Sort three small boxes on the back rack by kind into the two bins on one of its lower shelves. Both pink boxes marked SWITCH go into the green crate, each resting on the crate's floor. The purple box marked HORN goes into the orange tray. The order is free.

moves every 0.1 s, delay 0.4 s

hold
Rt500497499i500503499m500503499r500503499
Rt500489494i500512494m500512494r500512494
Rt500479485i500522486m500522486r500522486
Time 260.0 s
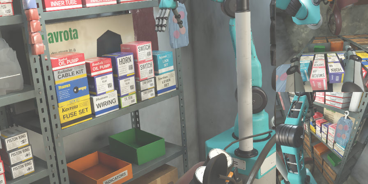C514 R533535636500600500428500431106t500436622i519562623m500562623r481562623

Rt500475479i500526481m500526481r500526481
Rt500478480i500521482m500521482r500521482
Rt500486486
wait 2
R499501500i500503497m500503497r500503497
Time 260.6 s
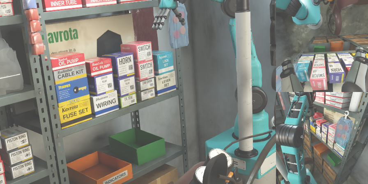C514 R533535636500600500428500431106t500417609i519585609m500585609r481585609

R493504502500500503500t500500501
R484508506500500508500t500502502i500501499m500501499r500501499
R475512511500500513500t500499500i500501499m500501499r500501499
R469515517501501516500t500502502i500496503m500496503r500496503
R467515524504501517500t500505505i500493506m500493506r500493506
R468514528507502517500t500510509i500490508m500490508r500490508
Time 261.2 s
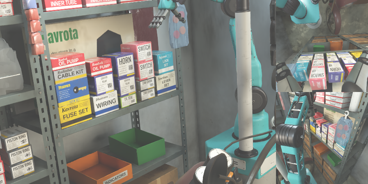C514 R531536637497600500428498431106t500408601i519592603m500592603r481592603

R476511525507502514500i500490507m500490507r500490507
R487507520507501510500i500489508m500489508r500489508
R492504518507501507500i500490507m500490507r500490507
R492504517506502506500t500503502i500497502m500497502r500497502
R490505520507502507500t500506504i500497502m500497502r500497502
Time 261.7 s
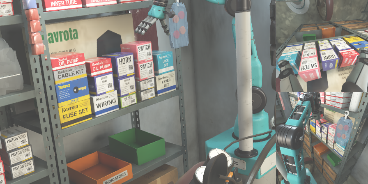C514 R514543647470595505429481432106t500415607i519584610m500584610r481584610

R490506530511502509500t500509507i500495503m500495503r500495503
R491507540515503510500t500511508i500494504m500494504r500494504
R495505543518504509500t500505504i500494504m500494504r500494504
R499503539517504507500t500506504i500496503m500496503r500496503
R501501529513503505500t500504502
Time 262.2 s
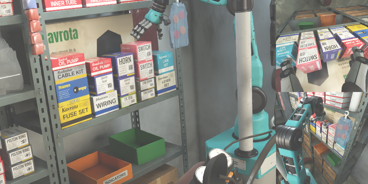C514 R508546658457589517431479431106t500422613i519574616m500574616r481574616

R502500519509502503500
R501500508505501501500i500499500m500499500r500499500
hold
R500500500
hold
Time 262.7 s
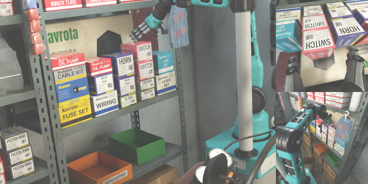C514 R505548677447574541429487431106t500431619i519568621m500568621r481568621

R498500502
R492503507
R486506513
R482508517
R480509518
R484510516
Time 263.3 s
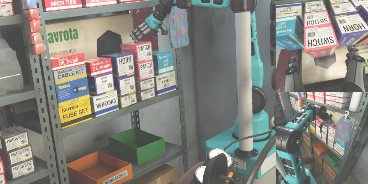C514 R505548679447573543429489431106t500432619i519567621m500567621r481567621

R488509512t500502501i500498501m500498501r500498501
R491508510t500506502i500495502m500495502r500495502
R492508508t500509502i500491502m500491502r500491502
R496504505t500511502i500489502m500489502r500489502
Rt500507501i500490501m500490501r500490501
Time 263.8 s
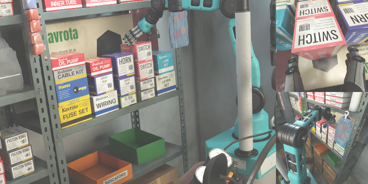C514 R496552687447573543429489431106t500432619i519567621m500567621r481567621

Rt500504500i500490500m500490500r500490500
Rt500497500m500490500r500490500
Rt500499500i500501500m500499500r500501500
Rt500514504i500497502m500495502r500498502
R501500500t500528505i500491503m500490503r500492502
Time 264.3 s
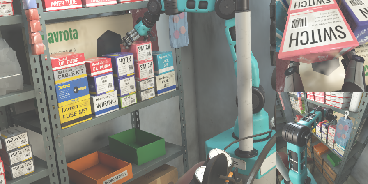C514 R493555690447573543429489431099t500442622i519556623m500556623r481556623

Rt500535504i500484503m500483503r500485502
R500497499t500531503i500482502m500481503
R499493499t500530501i500478502m500477502r500491500
R499488500m500476502
R500487500
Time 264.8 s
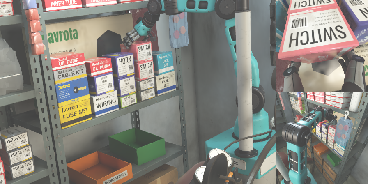C514 R493555690447573543429489431097t500443623i519554623m500555623r481548625

R501490499i500477502m500475502
R501495499
hold
hold
R507498492
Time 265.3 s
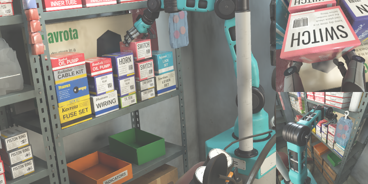C514 R493551690447573543429489431095t500446623i519555623m500556623r481535625

R515498483
R525497472
R531498465
R536497460
R535501460
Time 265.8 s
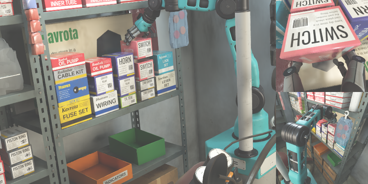C514 R495550688447573543429489431095t500446623i519555623m500556623r481535625

R529512465499500499500
R521526472498501498500
R510540483497501498500
R502548493497501497500
R497553498497501497500
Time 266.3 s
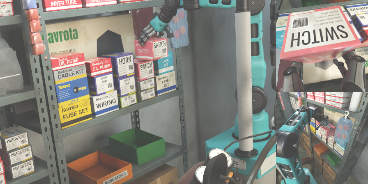C514 R512551669446572543429489431095t500446623i519555623m500556623r481535625

R496553497496501497500t500528501i500477502
R497552497496502497500
R497553498497502497500
R497553498497501497500
R497553498497501497500
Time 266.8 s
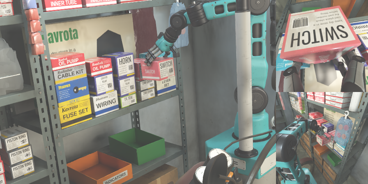C514 R515575663451576541427489433095t500446623i519555623m500556623r481535625

R496553498497501497500
R496553497497501497500
R497552498497502498500
R497552501
R495551509502502501500
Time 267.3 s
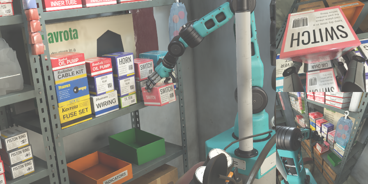C514 R514604662456581539424490436095t500446622i519554623m500556623r481535625

R494547518506502504500
R493542526510502508500
R493536532513502510500
R493532533514502511500
R493529532513502511500
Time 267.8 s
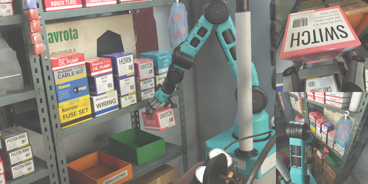C514 R511633664458581540422490438095t500446622i519554623m500556623r481535625

R494522524511501508500
R495514516508501505500
R498506508504501503500
Rt500527502
hold
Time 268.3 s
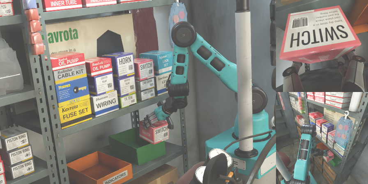C514 R506651681446562558421488439095t500446622i519554623m500556623r481534625

hold
hold
hold
R494499508502500501500
R487500517503499502500
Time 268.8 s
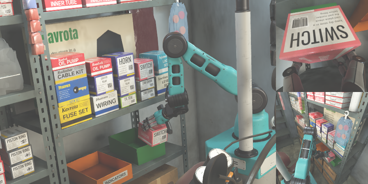C514 R505654684445557561421489439095t500446622i519554623m500556623r481534625

R483501524503499502500
R481501528503500503500
R481500527503500503500
R483500524503500502500
R488502516
R493505509500500500500
R496510505497499498500
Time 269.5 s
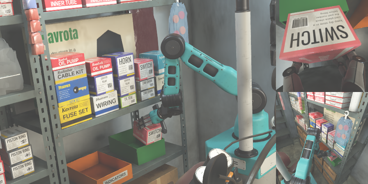C514 R498655693443552563422489439095t500446622i519554623m500556623r481534625

R498517504494500496500
R499521503493500495500
R501522499493500495500
R505518494494500496500
R509513488495500497500
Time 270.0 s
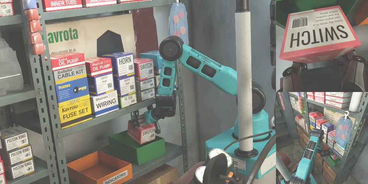C514 R492658701442551563422489438095t500446622i519554623m500556623r481534625

R510510485496500498500i500476502m500475502
R510511486496500498500
R502512496496500497500
R495514508496500497500
R489514516496500497500
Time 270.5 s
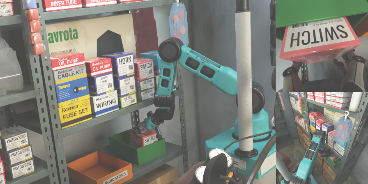C514 R493668699447562557421489440095t500446622i519554623m500556623r481534625

R489514517496500497500
R491513513497500498500
R494512509498500499500
R497510505
R499509501
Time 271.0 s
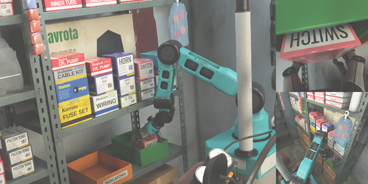C514 R493676700450569553421488440095t500446622i519554623m500556623r481534625

R500504499
Rt500526502
hold
hold
R500503500t500513502i500488502m500487502
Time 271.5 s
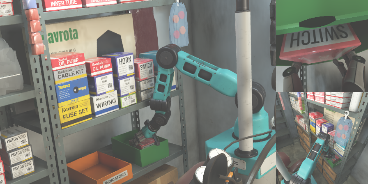C514 R490682704452571551420488441095t500446622i519554623m500556623r481534625

Rt500501500i500500501m500500501
Rt500499500i500501500m500501500r500501500
Rm500501500
Rt500500501i500500501r500502500
R501502500500500499500m500501500r500503500
Rt500497500i500504500m500505500r500508500
Rt500496500i500503501m500505500r500517498
Rt500493499i500508498m500509497r500523497
R500499499t500490497i500512496m500510496r500532494
R502492496502500501500t500490496i500514494m500510495r500523495
R505483492504500503500i500508496m500506497r500511497
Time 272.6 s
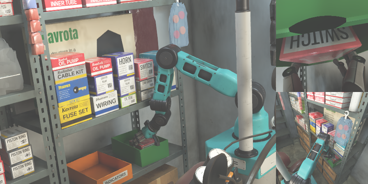C514 R490683704452572550420488441103t500442622i519559622m500559622r481536625

R508474488507499505500t500497498i500499499m500501499
R509469487509498504500t500503501i500492503m500496502r500496501
R505474489514490495500t500500499i500497501m500499500r500500499
R501481492520482486500t500499500i500499501m500499501r500500499
R498487495523477480500t500496498i500502499m500503498r500504498
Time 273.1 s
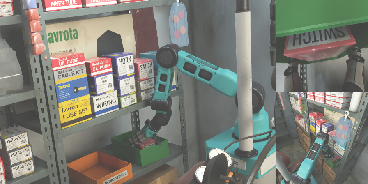C514 R491679702451569552421488440106t500430619i519575617m500572618r481570620

R497489496523474476500t500496498i500502499r500504498
R496490497524474475500t500497498r500504498
R496490497524473475500t500500499i500499500m500499501r500501500
R496490496524473475500t500497498i500502498m500501499r500503498
R497490497524474475500t500499499i500501499m500499500r500500499
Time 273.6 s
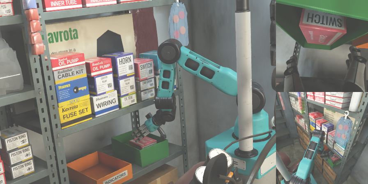C514 R493667697445560558438518423106t500429618i519570619m500571619r481568620

R496490496525473475500t500496498i500504498m500503498r500503498
R496490497524474476500t500498499i500502499m500502499r500501499
R497492498519479480500t500497498i500503498m500503498r500503498
R497494498514485486500
R499497499507492492500
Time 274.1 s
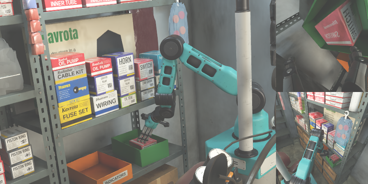C514 R491662695443559557498569427106t500427616i519572617m500572617r481572618

R500499500502497497500
R500500501
hold
R500502500
R501508501498502502500
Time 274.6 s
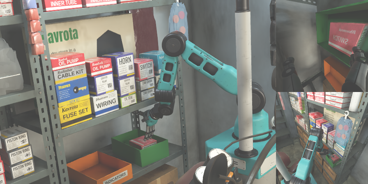C514 R490658694442559556542581459106t500424614i519575615m500575616r481575616

R502516502497503503500
R500520501499500501500
R497520499502496499500t500501501i500498501m500499501r500499501
R496517500504494500500
R495513503505493503500t500503502
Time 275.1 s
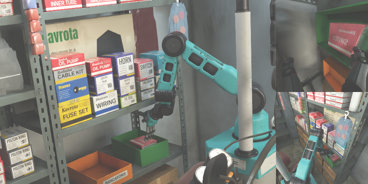C514 R490659694442559556541581458106t500424614i519576615m500575615r481575615

R494511509506492507500t500504503i500500501m500496503r500496503
R492510515507493510500t500506504i500497502m500498501r500497502
R491508520504497512500t500507504i500495503m500498501r500497502
R491505523501500513500t500510505i500491505m500494503r500494503
R491503525499502513500t500509504i500491505r500494503
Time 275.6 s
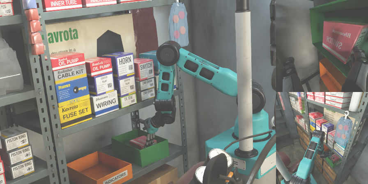C514 R489669695437556554542583463106t500424615i519576615m500574616r481575616

R491502524498503513500t500508504m500495503r500494503
R492501521499503511500t500506503i500494503m500496502
R494501516499503508500t500506503i500495503m500497502r500496502
R497501510t500507502i500494503m500496502r500496502
R498500504500500502500t500508502i500494503m500496502r500495502
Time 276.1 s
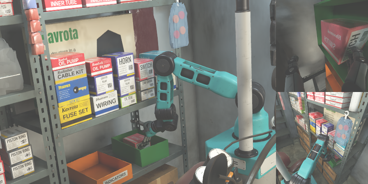C514 R483672705425539554525591468106t500434620i519572617m500569619r481568620

R499500501t500509503i500492504m500494503r500494503
Rt500509503i500491504m500494503r500494503
Rt500491497i500496503m500500501r500502500
Ri500497502r500503499
hold
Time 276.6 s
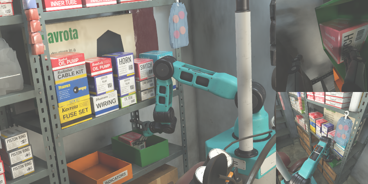C514 R481672712423531556513593465106t500443624i519567620m500564622r481563623

R502498497499501499500
R508494490497501498500i500496502
R514488481495501497500i500498501
R521483473492502495500i500500499
R525478466489502494500i500501499
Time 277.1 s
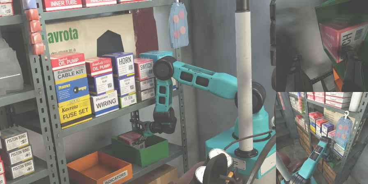C514 R481672712423531556512593465106t500439623i519564623m500563623r481562624

R527476463487503494500
R526475461484507495500t500498499i500503499m500501499r500502499
R522473461480513497500
R518471461476518500500t500497499i500503499m500503499r500503499
R514471463474522501500t500497499i500502499m500503499r500502499
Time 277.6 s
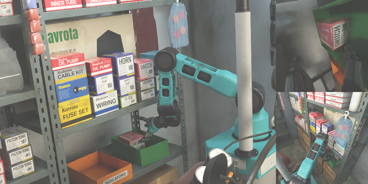C514 R490665701427543553518587454106t500437622i519561623m500563623r481562623

R512469463472523502500t500498499m500502499
R511467464472524503500t500498498i500503498m500502498r500502498
R509463467475523503500t500499499i500501499m500500499r500501499
R503457472479520504500t500497498i500503498m500503498r500503498
R498452478484517506500i500502499m500502499
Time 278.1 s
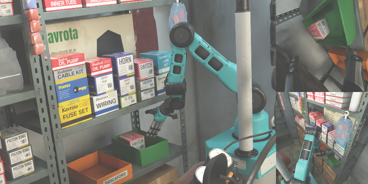C514 R502651681442565549505563422106t500434621i519565622m500565622r481565622

R493449485490514507500
R491448489493512507500
R490448490495512507500
R490448491495512506500
R490449491495511506500
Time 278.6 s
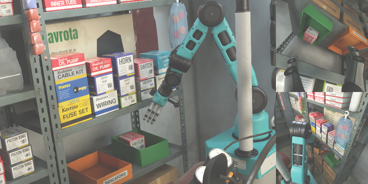C514 R506630664454580538468525409106t500432619i519567620m500567621r481567620

R490449491495511507500
R490449490496512507500
R490448491496512507500
R490448491495511507500
R489449492495511507500
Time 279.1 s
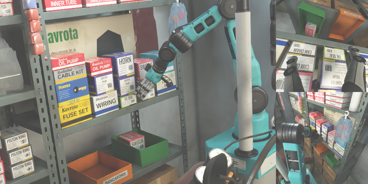C514 R502602659453579540446510416106t500431619i519568620m500568620r481568620

R487450494496510506500
R482455501497508505500
R476463510499505503500
R474473515500503501500
R480482513
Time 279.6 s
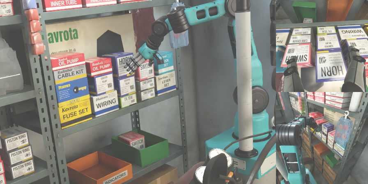C514 R496574654452577542429495429106t500431618i519568620m500568620r481568620

R488489509
R495495504
hold
hold
hold
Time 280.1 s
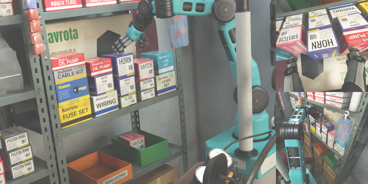C514 R485556657453576544424489436106t500431618i519568620m500568620r481568620

R493503507
R487506515
R483508520
R482508521
R484509518500499500500
R488508514t500503502i500498501m500498501r500499501
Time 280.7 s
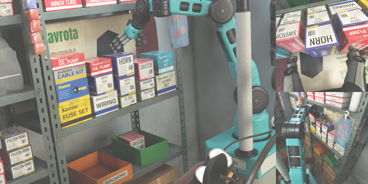C514 R483555659452576544424490436106t500431618i519568620m500568620r481568620

R491508510t500507503i500494503m500495503r500496503
R492508508t500510503i500491503m500491503r500492503
R495505505t500512502i500489502m500489502r500489503
Rt500507501i500490501m500489501r500488501
Rt500503500i500500501m500501500r500490500
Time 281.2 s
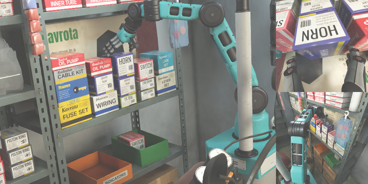C514 R474559668452576544424490435106t500431619i519568620m500568620r481568620

Rt500498500r500490499
Rm500502501r500490500
Rt500503502i500495501m500495501r500500501
Rt500514504i500489502m500489502r500498502
Rt500524504i500484503m500485503r500494502
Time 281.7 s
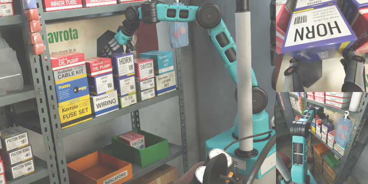C514 R472562671452576544424490435102t500442621i519559623m500559623r481554623

Rt500525503i500486503m500485503r500490501
R500500500t500524503i500485503m500484503
R500497500t500523502i500484503m500483503r500494500
R500493500r500497500
R500489500i500483503
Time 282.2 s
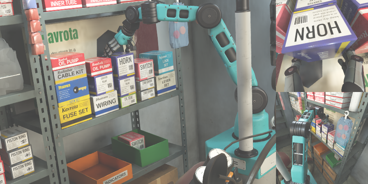C514 R472562671452576544424490435100t500444623i519558623m500558623r481547625

R500487500i500480503m500490502
R500490500
R501494499
hold
hold
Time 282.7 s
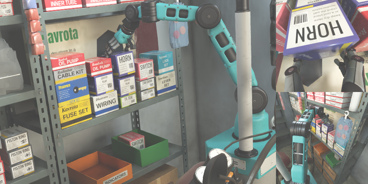C514 R472560671452576544424490435091t500447624i519559623m500553624r481538625

R507498493
R515498484i500478504
R524497473
R530498466
R534497461
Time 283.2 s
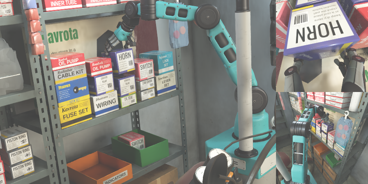C514 R472557671452576544425490435091t500447624i519560623m500553624r481538625

R533500461
R528508463
R521519466
R507533474
R495543483499501500500i500477504
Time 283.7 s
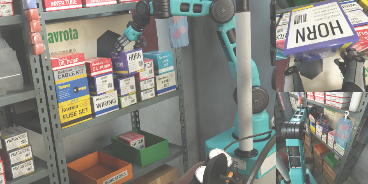C514 R485557657452576544425490435091t500447624i519559623m500553624r481538625

R488548488
R488548488
R488549488
R489549488
R488549488
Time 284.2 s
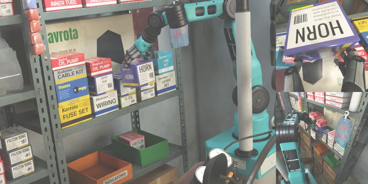C514 R493570642452576544424490436091t500447624i519559623m500553624r481538625

R488548489
R488548489t500520501i500476504m500491501
R488549488499501500500
R488548489
R487548490500500500500
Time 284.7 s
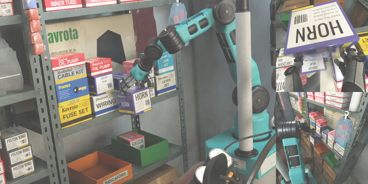C514 R487597635452576545424490436091t500447624i519559623m500553624r481538625

R483547494501500501500
R479546498502500502500
R475543505504500504500
R472540510505500505500
R471537512505501505500
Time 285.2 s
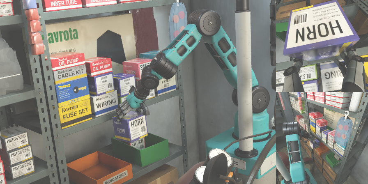C514 R480624629453576545423489437091t500447623i519559623m500553624r481538625

R473532511505501505500
R479524509504500504500
R486515507503500503500t500520502i500475504m500492502
R493506503
hold
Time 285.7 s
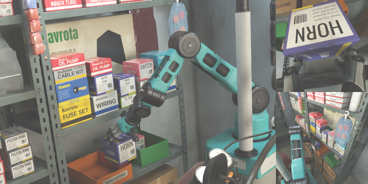C514 R466647632449569551423489437091t500447623i519559623m500553624r481538625

hold
hold
R494500507
R488501514500499501500
R483502521501499501500
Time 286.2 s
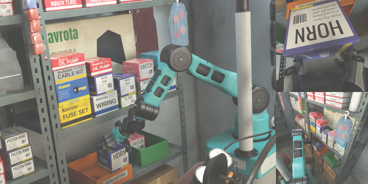C514 R459655635446564554423488437091t500447623i519559623m500553624r481538625

R481503522501499501500
R485506517
R491510510
R494517506498500499500
R495526505497500498500
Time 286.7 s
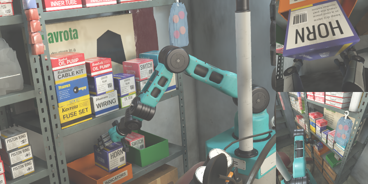C514 R454656640445563554424488437091t500447623i519559623m500553624r481538625

R496529505496500497500i500474504m500493501
R496529505496500497500
R497523504
R499517502499500499500
R500511501
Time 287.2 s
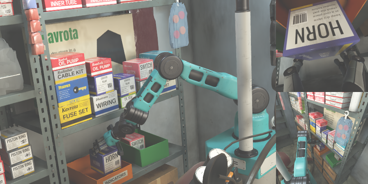C514 R448665646445565553424487437091t500447623i519559623m500553624r481538625

R500508500
R500503499
hold
hold
R500504500t500510502i500487503m500497501
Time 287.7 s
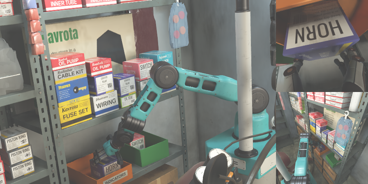C514 R447677648448569551423488437091t500447623i519559623m500553624r481538625

Rt500499500i500500501m500499500
Ri500501500m500501500r500501500
hold
Rt500500501i500500501m500502500r500502500
Rm500502500r500502500
R501502500t500496500i500503500m500506500r500506500
Rt500492499i500506498m500512498r500515500
R500502500t500488496i500510494m500517494r500519499
R501500499t500488495i500511493m500519491r500521496
R504492496502500502500t500490494i500509493m500513492r500519493
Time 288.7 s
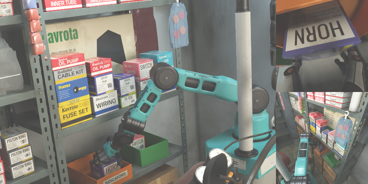C514 R447677647447568550423487437096t500443623i519563622m500554624r481540625

R507483491504500504500t500494496i500505496m500505496
R513475487506499505500i500501499m500498500r500508496
R518469485507499505500t500501501i500496503m500494504r500501500
R525465488504499502500t500500501i500497503m500496503r500501500
R532464493499499499500t500501501i500500501m500499501r500499501
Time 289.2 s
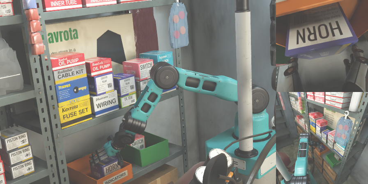C514 R448675646446567552424487437106t500430618i519575616m500575616r481565621

R536463495497499497500t500502501i500498502m500497502r500499501
R537464496497498496500t500503502i500493504m500496502r500497502
R537464497497498495500
R536463498496499495500t500503501i500495502m500497501r500497501
R533462501497499496500i500497502m500498501
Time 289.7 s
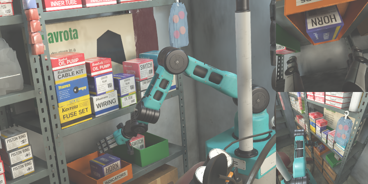C514 R461658641442562553426487435106t500429618i519574617m500571619r481570619

R530459507498499497500
R526457512498499498500i500499501
R523456515t500499500
R522456517499500499500
R521456518
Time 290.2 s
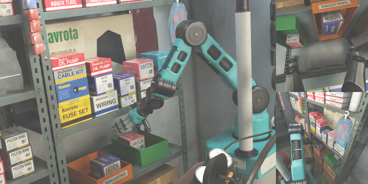C514 R480638641445568548427489433106t500433620i519567621m500567621r481566621

R520456519499500499500
R520456518499499499500
R520456518
R521455518500500499500
R521456518500500499500
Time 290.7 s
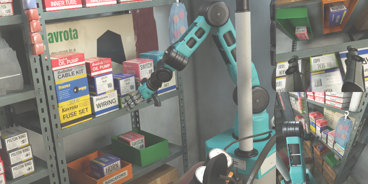C514 R492614650446571546428489432106t500432620i519566621m500566621r481566621

R520456518499500499500
R517457521
R514458525
R505465529500499500500
R498471533
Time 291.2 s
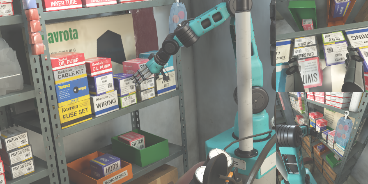C514 R503590660446572544428489431106t500432620i519566621m500566621r481566621

R495481527
R496488518
R498494509
hold
hold
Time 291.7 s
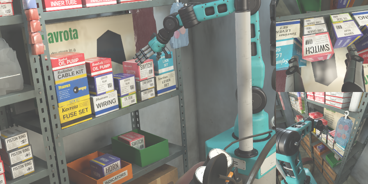C514 R506571674446572543429489430106t500432620i519566621m500566621r481566621

hold
R493503507
R486506515
R482508520
R482508521500500500500
R484509518
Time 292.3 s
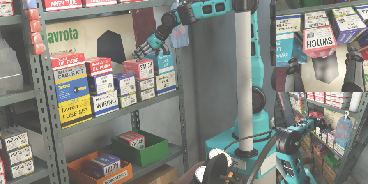C514 R505569678446572543429489430106t500432620i519566621m500566621r481566621

R487509513t500503502i500496502m500499501
R490509510t500507502i500493502m500495502r500496502
R492508508t500510502i500490502m500492502r500493502
R496504505t500512501i500488501m500489502r500490502
Rt500505500i500489500m500489501r500490501
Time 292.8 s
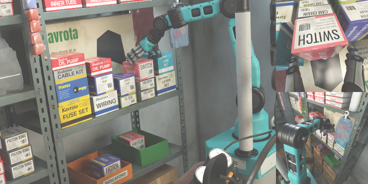C514 R496574687447573543429489431106t500432620i519566621m500566621r481566621

Rt500493498i500503500m500489500r500490500
R500501500m500499500r500489500
Rt500496500i500501500m500501500r500497500
Rt500515504i500490501m500495501r500498501
Rt500529505i500482502m500487502r500494502
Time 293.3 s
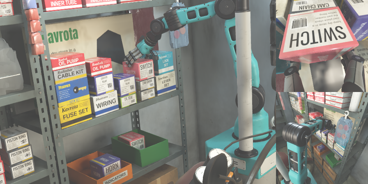C514 R493576690446573543429489431098t500442622i519554623m500555624r481555623

R500499500t500537504i500481502m500481503r500488502
R500497500t500531503i500482502m500480503
R499493500t500529501i500479501m500477502r500491500
R500488500t500527501i500478502m500475502
R500487500t500527501i500477502m500474502
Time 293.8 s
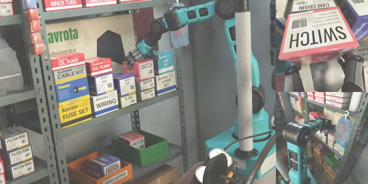C514 R493576690446573543429489431096t500444623i519554623m500555623r481546625

R501489499
Rt500528502r500500501
hold
hold
R506499493
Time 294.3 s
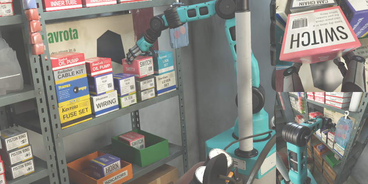C514 R493572690446573543429489430095t500445623i519554623m500555623r481536625

R514498485
R523497474
R528498467
R533498462
R533499462
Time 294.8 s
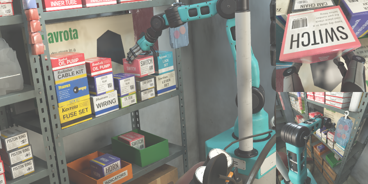C514 R495572688446572543429489431095t500445623i519554623m500555623r481536626

R530506464499500499500
R524517469498501498500
R513532480498501498500
R503544490498502498500t500527502i500476502
R497550495497502497500
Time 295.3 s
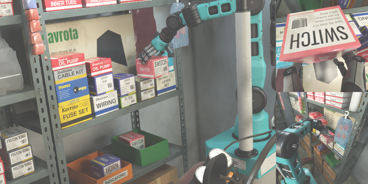C514 R511572671446572543429489431095t500445623i519554623m500555623r481536626

R496549496497502497500
R495550497497501498500
R495549496497501498500
R496550496497502497500
R496550497498502497500
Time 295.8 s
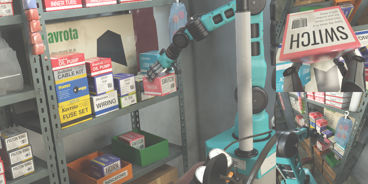C514 R516593663450576542426489433095t500445623i519554623m500555623r481536626

R495550500
R494548505500501500500
R493545514503502503500
R491542523506502505500
R490537531509502507500
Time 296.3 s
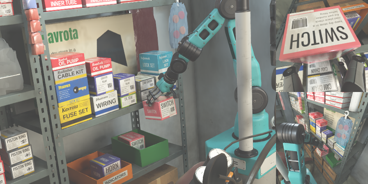C514 R513620661455579541424490436095t500445622i519554623m500555623r481536626

R489531535511502509500
R489528536512502510500
R490525533511502509500
R492519525508501506500
R495512517505501504500
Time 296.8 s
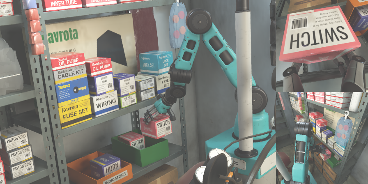C514 R508643673450571550423489438095t500445622i519554623m500555623r481536626

R498504508503500503500t500526502i500475502r500500499
R499500503502500501500
hold
hold
R495501507
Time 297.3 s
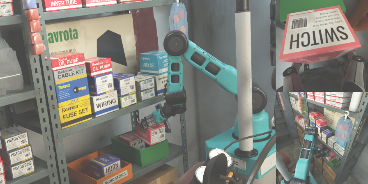C514 R503654686443556560422488438095t500445622i519554623m500555623r481536626

R489502515
R486503521
R485504521
R489505516
R493506509499499500500
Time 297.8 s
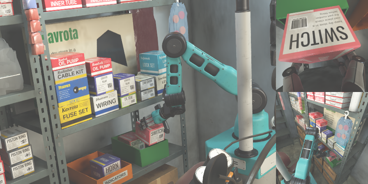C514 R501654689443555561422488438095t500445622i519553623m500555623r481536625

R496511505497499499500
R497517504495500497500t500525502m500476502
R498521504494500496500
R497522504494500496500
R498524504495500496500
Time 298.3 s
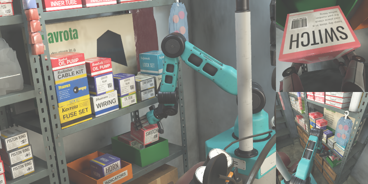C514 R495658697443556560423488437095t500444622i519553623m500555623r481536625

R498523503495500496500
R499524502495500496500
R499523501496500497500
R500519501497500498500
R500515500498500499500
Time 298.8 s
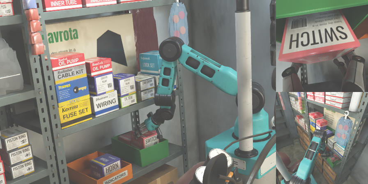C514 R493670699447565554422488439095t500444622i519553623m500554623r481536625

R501511500
R501509499
R500504500
hold
hold
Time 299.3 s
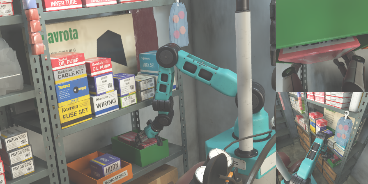C514 R493681699450571551421488440095t500444622i519553623m500554623r481536625

R500503500t500513503i500488502m500488502
R500504500t500500501i500500501m500500501
Rt500499500i500501500m500501500r500501500
hold
Rt500501500i500499500m500501500r500502500
R500503499t500500501i500500501r500503500
R500502499t500497500i500504500m500504500r500508500
Rt500495501i500506501m500507500r500517499
Rt500494500i500507500m500510498r500524498
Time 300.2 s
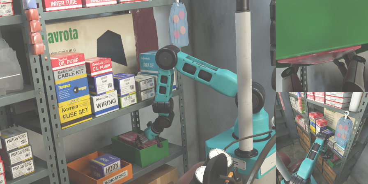C514 R493683699450570550421487440101t500441621i519556622m500556623r481536625

R501500499t500490496i500513496m500510496r500528494
R503493496502500501500t500491494i500513494m500508495r500519495
R506486491504500503500i500509495m500505497r500509496
R510477485506500504500t500498498i500500499m500501499r500502499
R514472481506500504500t500501501i500496502
R520473476501500501500t500502502i500495502m500498501
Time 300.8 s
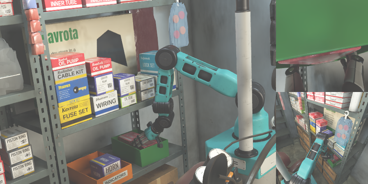C514 R493683699450571550421488440106t500432620i519566622m500566621r481560623

R525476473496500496500t500502502
R527480472493501493500t500502501
R525484473491501493500
R519488480493501494500
R512492487495500496500
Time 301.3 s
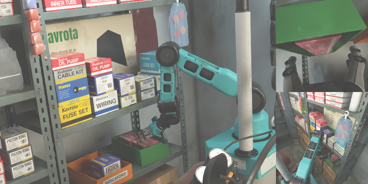C514 R500671691447565555422488439106t500428617i519570619m500570619r481569620

R506497493
hold
hold
hold
hold
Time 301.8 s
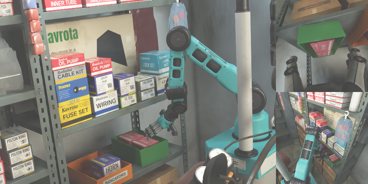C514 R511663679455576547420489441106t500430618i519568620m500569619r481569620

hold
hold
hold
hold
hold
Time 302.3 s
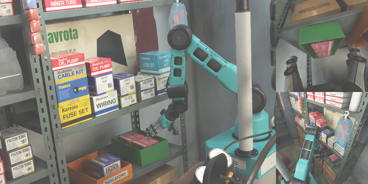C514 R512663679455576546420489441106t500430618i519568620m500569619r481569620

hold
hold
hold
hold
hold
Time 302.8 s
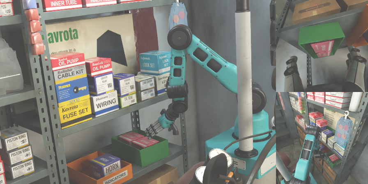C514 R512663679455576546420489441106t500430618i519568620m500569619r481569620

done
